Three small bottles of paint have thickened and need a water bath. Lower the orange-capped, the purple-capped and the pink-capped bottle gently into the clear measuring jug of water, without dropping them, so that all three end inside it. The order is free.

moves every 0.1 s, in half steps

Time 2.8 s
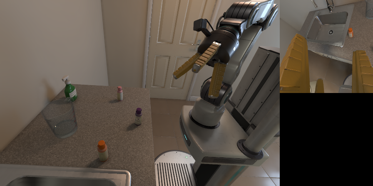C533 R538543327443565450452524585101e622505402

R496500501
R496502501
Re500490500
R499502502e500480500
Re500472500
Re500466500
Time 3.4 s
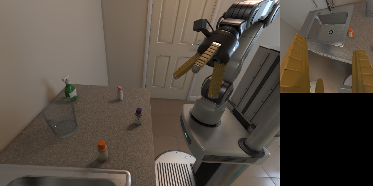C533 R538543327443565450452524585101e622501402

Re498462499
Re497460497
Re495462495
Re495464495
R497498503e495472497
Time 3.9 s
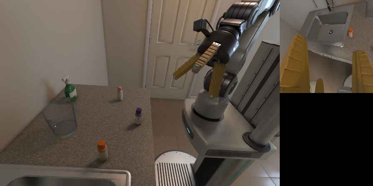C533 R538544327443565450452524585101e621491401

Re498482499
hold
R498500500
hold
hold
hold
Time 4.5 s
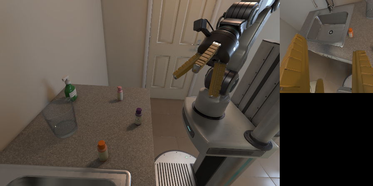C533 R538543327443565450452524585101e621489401

R486506501494510493460
R471512501486524485460
R457524500477540472460
R447534502467554465500
R446538504459564458500
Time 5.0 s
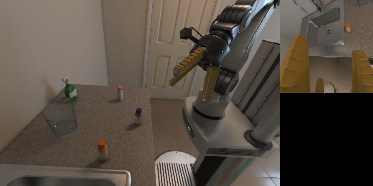C533 R531548327442568455482544588096e615484393

R448538506457570457460
R450538505457570457462
R452536505455572457500
R456534504456572459500
R460534503456572459500
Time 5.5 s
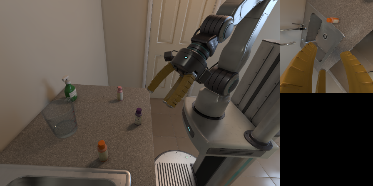C533 R519558327444574464554566552059e601479381

R460532505456574461500
R460532505456576463500
R462532505456576463500
R464532502459576464500
R464532502459576464500
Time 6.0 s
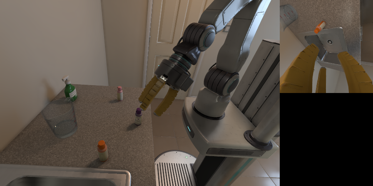C533 R509567327448580470586547478052e587479372

R464532504459578466500
R464532504460580468500
R464532504460580470500
R464532502460580470500
R464532502461582472500
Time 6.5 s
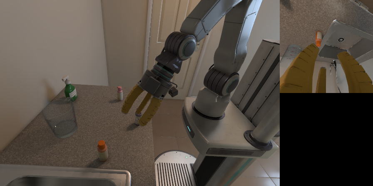C533 R499575327453585476552504414052e573481366

R464534502461582474500
R464534502461582474500
R462536503462584476500
R460538503460584478500
R458540504461584480500
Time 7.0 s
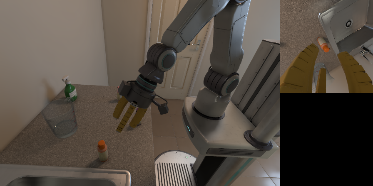C533 R490585327456588480476467409052e560486360

R455542502461582482500
R453546501461580484500
R453548503464574486500
R462540503473556490500
R474530502482538494500
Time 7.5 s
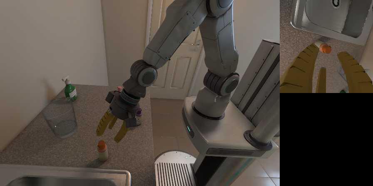C533 R478597327456588482423453458052e546494356

R486514503491520498500
hold
R501498504500500500500
hold
R500502500
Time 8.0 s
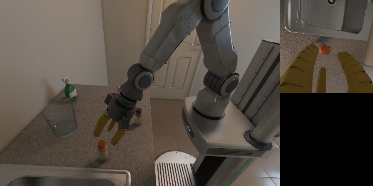C533 R476599327456588482419452466052e544496355

R496510499
R491522496
R485536495
R480542492
R482536494
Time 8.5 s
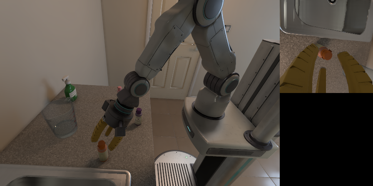C533 R473606325456588482419452466052e539501353

R487524497
R494512499
hold
hold
R500498502500500500464
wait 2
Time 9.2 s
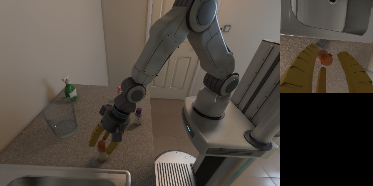C533 R472609324456588482419452466052e536503352

hold
R501500504
hold
hold
hold
hold
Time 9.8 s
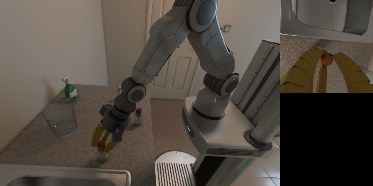C533 R472609325456588482419452466029e536503352

hold
hold
hold
hold
hold
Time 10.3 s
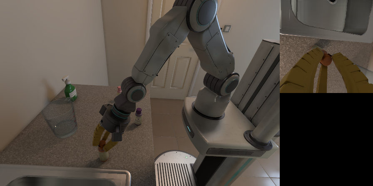C533 R472609325456588482419452466024e536503352

R500486502500500500493
R499468502
R491440506498502500500
R482422512500504500500
R468410522500506500500
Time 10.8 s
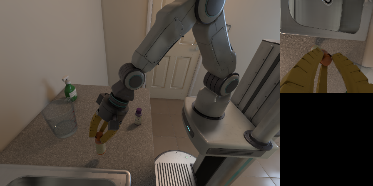C533 R469596326456588482418452468024e541498354

R454408531499508502500
R443412538499512502500
R436420544499512502500
R429430547499512504500
R424438553499514504500
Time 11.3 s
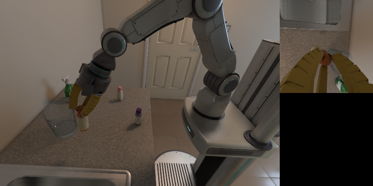C533 R453575336452587487417450477024e542496360

R419448556499514504500
R415456557499514506500
R411468560499514506500
R409478560499514506500
R415490557499512504500
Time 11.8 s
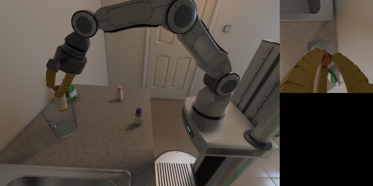C533 R430566350448585492416447488024e529506365

R422498551499510504500
R438502541499508504500
R458504530
R477500518501502504500
hold
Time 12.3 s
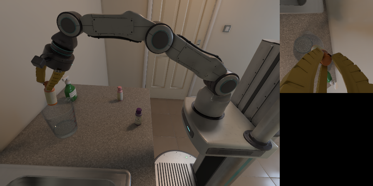C533 R418567358446584495416446492024e517523367

hold
hold
hold
hold
R503498503
hold
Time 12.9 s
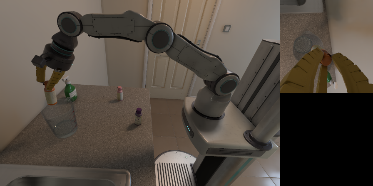C533 R418567358446584495417446492024e517522368

hold
hold
R496508501
R492522502500500498500
R488542503499500496500
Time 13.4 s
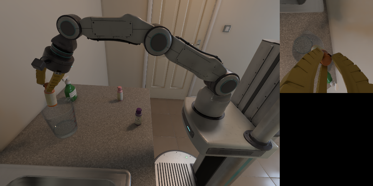C533 R417570358447584495416446492024e516525368

R486556501501500496500
R488566501501500494500
R492566502501500494500
R496562501
R499554502499500496500
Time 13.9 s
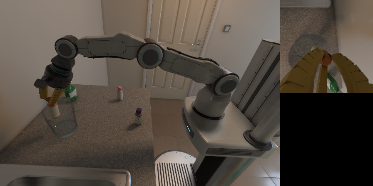C533 R414587358451587495414450492024e511536367

R500552502
R500554502499500496500
R500552502
R498548500500500498500
R498540500
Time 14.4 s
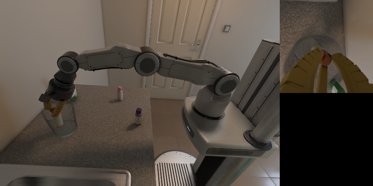C533 R414601358453588496412453492024e509544367

R500534502500500498500
R502526501
R500520502
R504512501
R507508503
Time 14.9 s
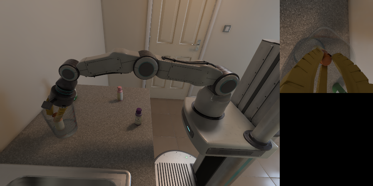C533 R414607358454589496412454492024e508547367

R513500503500500498500
R517498504
R519496504
R521498503
R522498505500500498500
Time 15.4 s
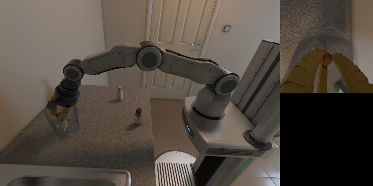C533 R418607358455589496411455492024e510539367

R524498505
R524498505
R523498503500500498500
R523498503
R519498504
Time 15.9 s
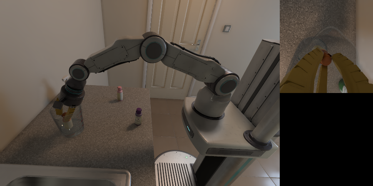C533 R424607359456590496411456492024e513531367

R517498504
R513498503500498498500
R509498502
R504498501500500500500
hold
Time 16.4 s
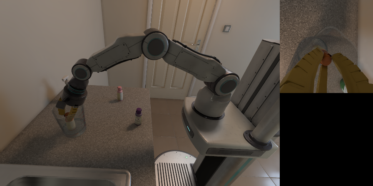C533 R426607359457590496410456492024e514528367

hold
R503498503
R505498503500498500500
R505498503506488499500
R500496502512478497500
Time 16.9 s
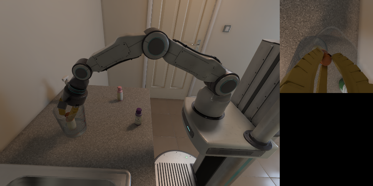C533 R427607359457590496411457485024e515528367

R499496502514472497500
R499496502514470497500
R501498504514470497500
R501498504514470497500
R499500504513470495500
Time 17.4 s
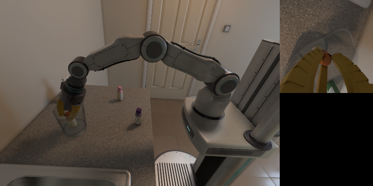C533 R426607359462592497418464456024e513530368

R501500504513470495500
R501502504512470497500
R503502503510474498500
R503502503506484499500
R503502503
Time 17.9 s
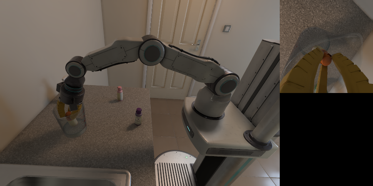C533 R426608360465594497428471437024e512534368

R500502502
R500500502500500500500
hold
hold
R502500501500500500512
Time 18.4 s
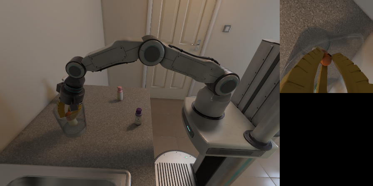C533 R426608360465594497428471437024e512534368

hold
hold
R500500502
hold
hold
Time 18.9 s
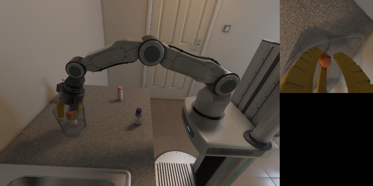C533 R426608360465594497428471437035e512534368

R500494502
R502482501
R502466501
R500448502
R500434502
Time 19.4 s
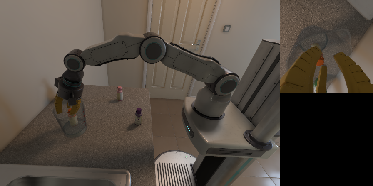C533 R426600360465594497428471437035e513531368

R502426501
R509434502
R522454505500502498500
R541476509498506499515
R560490513496510499500
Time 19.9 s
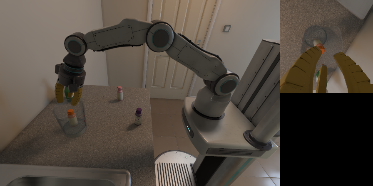C533 R432588361465594497426471439035e518522368

R575496513496512499500
R588500516494516499500
R601506518494520499500
R609510520491524498500
R609512520491526496500
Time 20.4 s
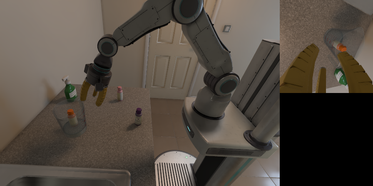C533 R457588365464593497417467455051e535500370

R609514520491526496500
R609516520491528496500
R609516520491528496500
R607518518491526498500
R607518518491526498500
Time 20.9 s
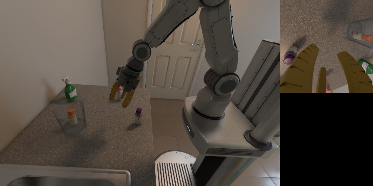C533 R485592369465593498409465480051e552488373

R605520521491526498500
R599522520493522497500
R592522518495518497500
R569520513497512497500
R543518510498508499500
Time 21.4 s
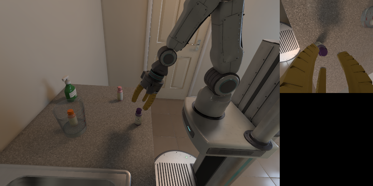C533 R508597373465594499406465497051e563483374

R520512506
hold
hold
R499500502
hold
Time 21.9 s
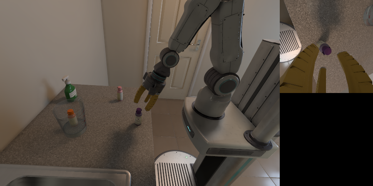C533 R510599373465594499406465498051e563483374

hold
R499500502
R497502503
hold
hold
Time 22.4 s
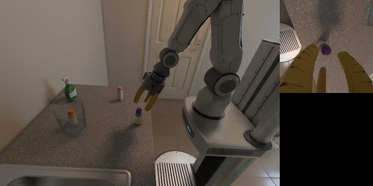C533 R510599373465594500406465498051e563484374

hold
R494510501
R490524500
R485538499
R483544498
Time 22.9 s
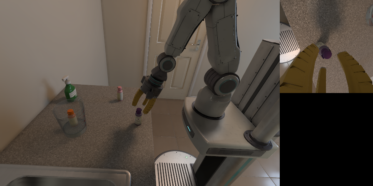C533 R508605373466594499406466498051e557486374

R485538499
R490526500
R494512501
hold
R500500502
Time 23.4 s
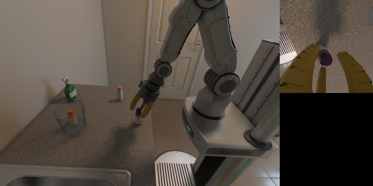C533 R506609373466594499406466498051e549490374

R500500502500500500465
hold
hold
hold
hold
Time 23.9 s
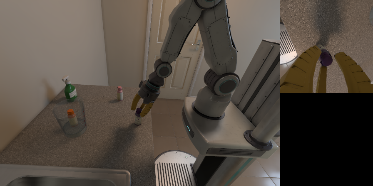C533 R506609373466594499406466498035e549490374

hold
hold
hold
hold
hold
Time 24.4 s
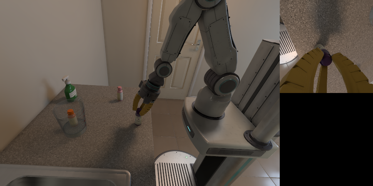C533 R506609373466594499406466498024e550490374

R498488500
R496470501500500500493
R483446498498504500500
R466428496496508501500
R447422492494512499500
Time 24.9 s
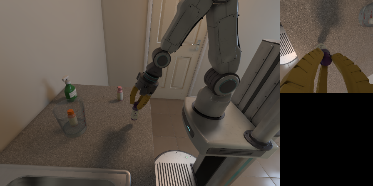C533 R501597372465594499406465502022e558485374

R431422487492516500500
R421428486492518502500
R416432485490520502500
R414438483490522502500
R410442482490524502500
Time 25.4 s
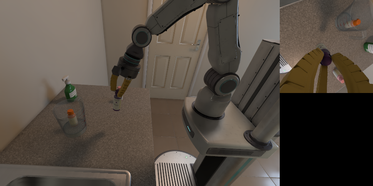C533 R480578368465594498409466522022e558485373

R406448483488524503500
R403454481488524503500
R401460482489524505500
R399464480489522505500
R397472481491522504500
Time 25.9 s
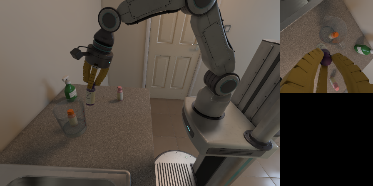C533 R454568362463593497416468545022e543494371

R397480481491520504500
R406490483493516504500
R416496485495512503500
R432500489495508503500
R449502491497506503500
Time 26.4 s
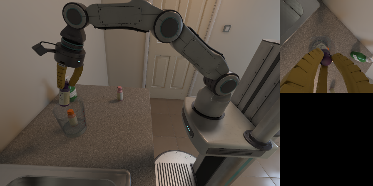C533 R432567358462592496423471556022e523514368

R468500495
hold
R499498502
hold
hold
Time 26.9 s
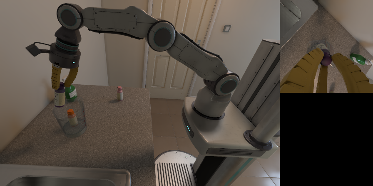C533 R429567358461592496423470557022e518521367

hold
hold
R502496501
hold
R502496501
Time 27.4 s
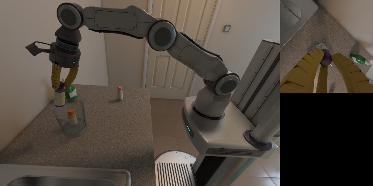C533 R429567358461592496423470557022e518520367

hold
hold
R500510502
R499522502500502498500
R496540501499504494500
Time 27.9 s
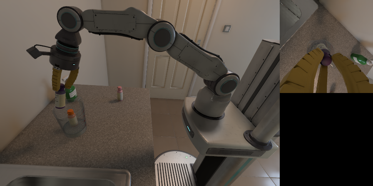C533 R429570358462593496424471558022e518521367

R494554501498506492500
R494564499498508490500
R494564501498508490500
R494558501498508492500
R497552503499506494500
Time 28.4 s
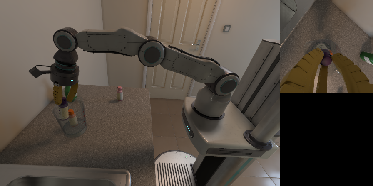C533 R427585357469595497425478563022e512534366

R499552502499504496500
R499552502499502496500
R499552502
R499550502500500498500
R500542502
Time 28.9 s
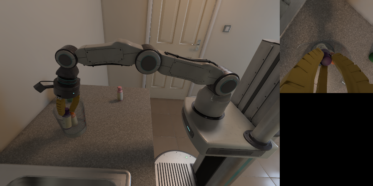C533 R427600358473596497426481564022e510541366

R502536501
R502528501
R502522501
R500518502
R500512502
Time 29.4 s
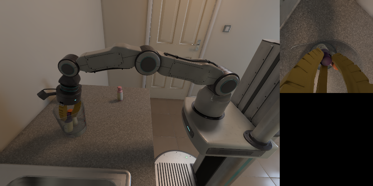C533 R427607357473596497426481564022e509542366

R500506502
R502502501
hold
hold
R500500502500500500512
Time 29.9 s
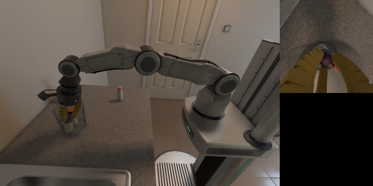C533 R427608357473596497426481564022e509542366

hold
hold
hold
hold
hold
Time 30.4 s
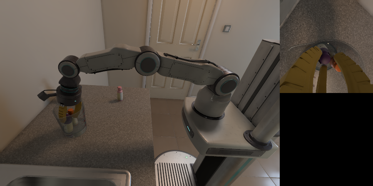C533 R427608357473596497426481564034e509543366

R502496501
R502488501
R500474502
R500456502499500502500
R500442502
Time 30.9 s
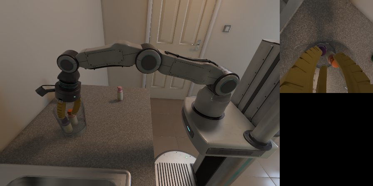C533 R427601357472596497426480565034e510541366

R502430501499500504500
R503430503
R511444514501500504500
R523468528500498502516
R534482539503496503500
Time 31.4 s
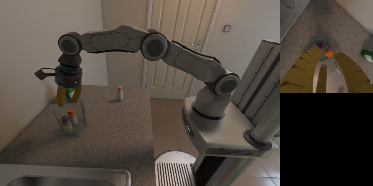C533 R429588361469595497426478564034e514529368

R542492548503496505500
R548496555503496505500
R558498564506492507500
R566502573510488508500
R572506580512486509500
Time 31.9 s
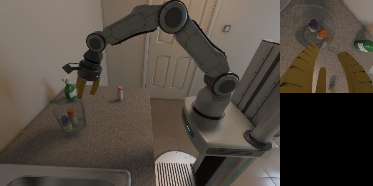C533 R444587377462592501424468556051e527508375

R573508584512486509500
R573510586514486507500
R573512586516486507500
R571514586516488507500
R572516588517490504500
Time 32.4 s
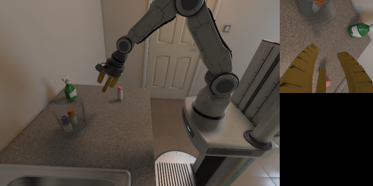C533 R463590398454589508421455541051e541496383

R572518588516494500500
R569522587514496499500
R565524584512500497500
R559528577509502496500
R542528558507502496500
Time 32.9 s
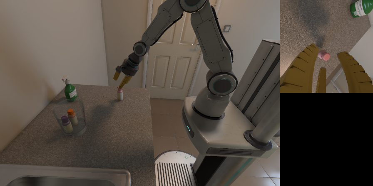C533 R479596418455588517419452535051e547493391

R523526538
R511518522
hold
hold
R500498502500500500500
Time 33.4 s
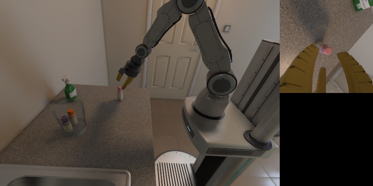C533 R481599422456588519419452534051e546494394

R499500502
R493508504
R487520505
R481532506
R479540507
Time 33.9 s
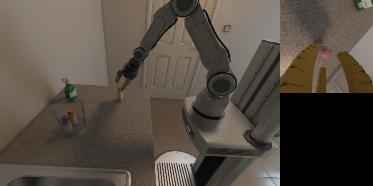C533 R478604423456588519419452534051e543497395

R481536506
R487526505
R493514504
hold
hold
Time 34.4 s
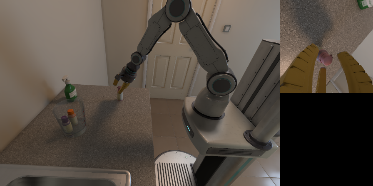C533 R476609424456588519419452534051e538501397

R502500500500500500465
hold
hold
hold
hold
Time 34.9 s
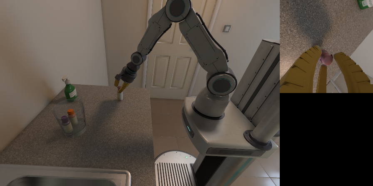C533 R476609424456588519419452534031e538501397

hold
hold
hold
hold
hold
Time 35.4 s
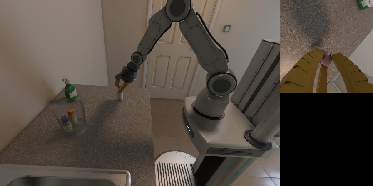C533 R476609424456588519419452534024e538501397

R498488500500500500493
R498470499500500500504
R491444490500498500500
R484428477500494500504
R472420459500490498500
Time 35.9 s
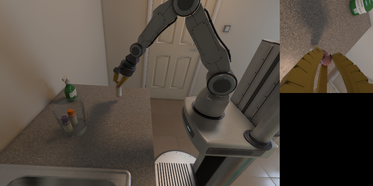C533 R474597420456588517418452532024e543496394

R462424443500486498500
R456428434499484496500
R452434427499482494500
R449442422497482495500
R448448420497482495500
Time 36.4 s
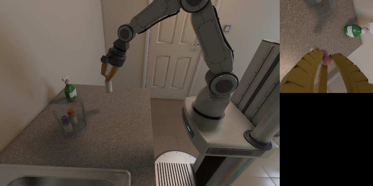C533 R462579402458590509412457520024e546493385

R448452418498482492500
R446456416498482492500
R443460415498482492500
R445466412498482492500
R445472412499484494500
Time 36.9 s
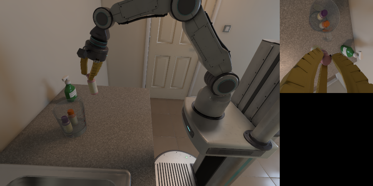C533 R447568380464593501407464505024e536499378

R445478412499484494500
R446486418499486496500
R450494425499486496500
R462500443500490498500
R474504461500494500500
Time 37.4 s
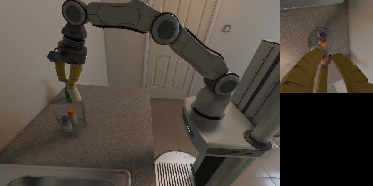C533 R435567362469595497405468494023e521516369

R487500480
R496498493
hold
R500498502500498500500
hold
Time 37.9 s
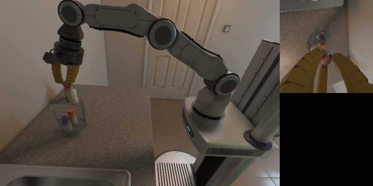C533 R434567359468595497406468493023e519520368

hold
R499510502
R494524501500502498500
R488540501499502496500
R486550501501502494500
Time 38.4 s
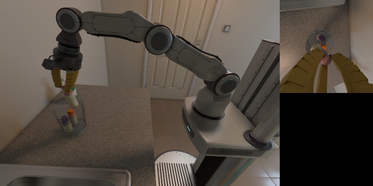C533 R432573359470595497405470494023e516524368

R490554500501502494500
R494552501499502494500
R497550503499502496500
R497552503499502496500
R497554503499502496500
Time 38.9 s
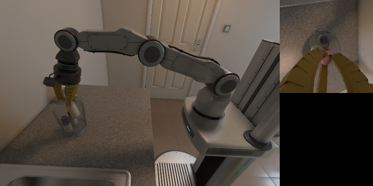C533 R430587359475597498403475496023e512534367

R497556503501502494500
R499556502
R500556502
R500546500500500498500
R500538500
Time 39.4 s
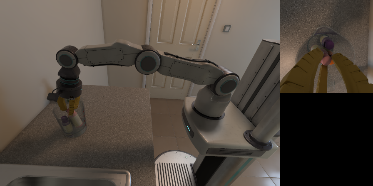C533 R430602359478598498402478497023e509542367

R500534502
R500524502500500500500
R500518502
R500514502
hold
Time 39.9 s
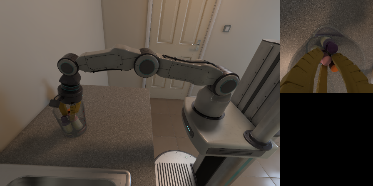C533 R429607359479598498402478497024e509545367

hold
R502504501500500498512
hold
hold
hold
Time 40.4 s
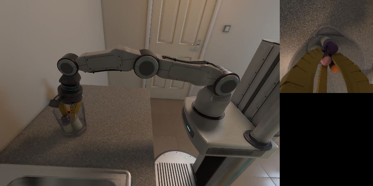C533 R429607359479598498402479497024e508546367

hold
hold
R500496502
R500490502
R500478502
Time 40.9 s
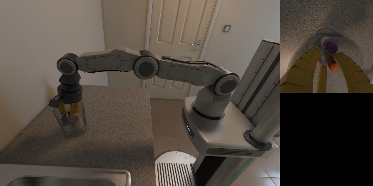C533 R429607359479598498402479497035e508547367

R502464501500500502500
R500450502499500504500
R500430502499500506500
R502416501500500508515
R509410502498500511500
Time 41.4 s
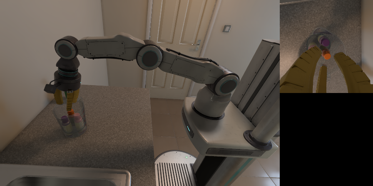C533 R429590359474597498403474497035e511538367

R515412503499500515500
R521424503498500517500
R528440504498500519500
R532454505498500517500
R530466505499500513500
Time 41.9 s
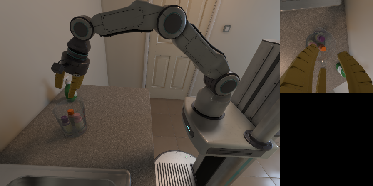C533 R436573360460591496409460497051e525511369

R523480503499500506500
R511492502
hold
hold
hold
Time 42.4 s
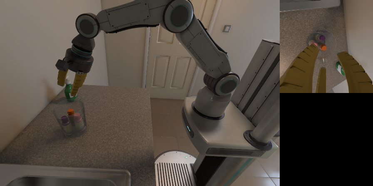C533 R438572360458591496409458497051e529506369

hold
hold
hold
hold
hold
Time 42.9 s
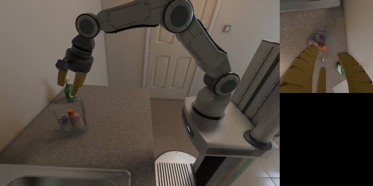C533 R438572360458591496409458497051e529506369

hold
hold
hold
hold
hold
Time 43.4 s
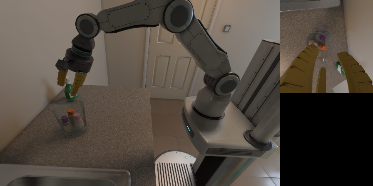C533 R438572360458591496409458497051e529506369

done
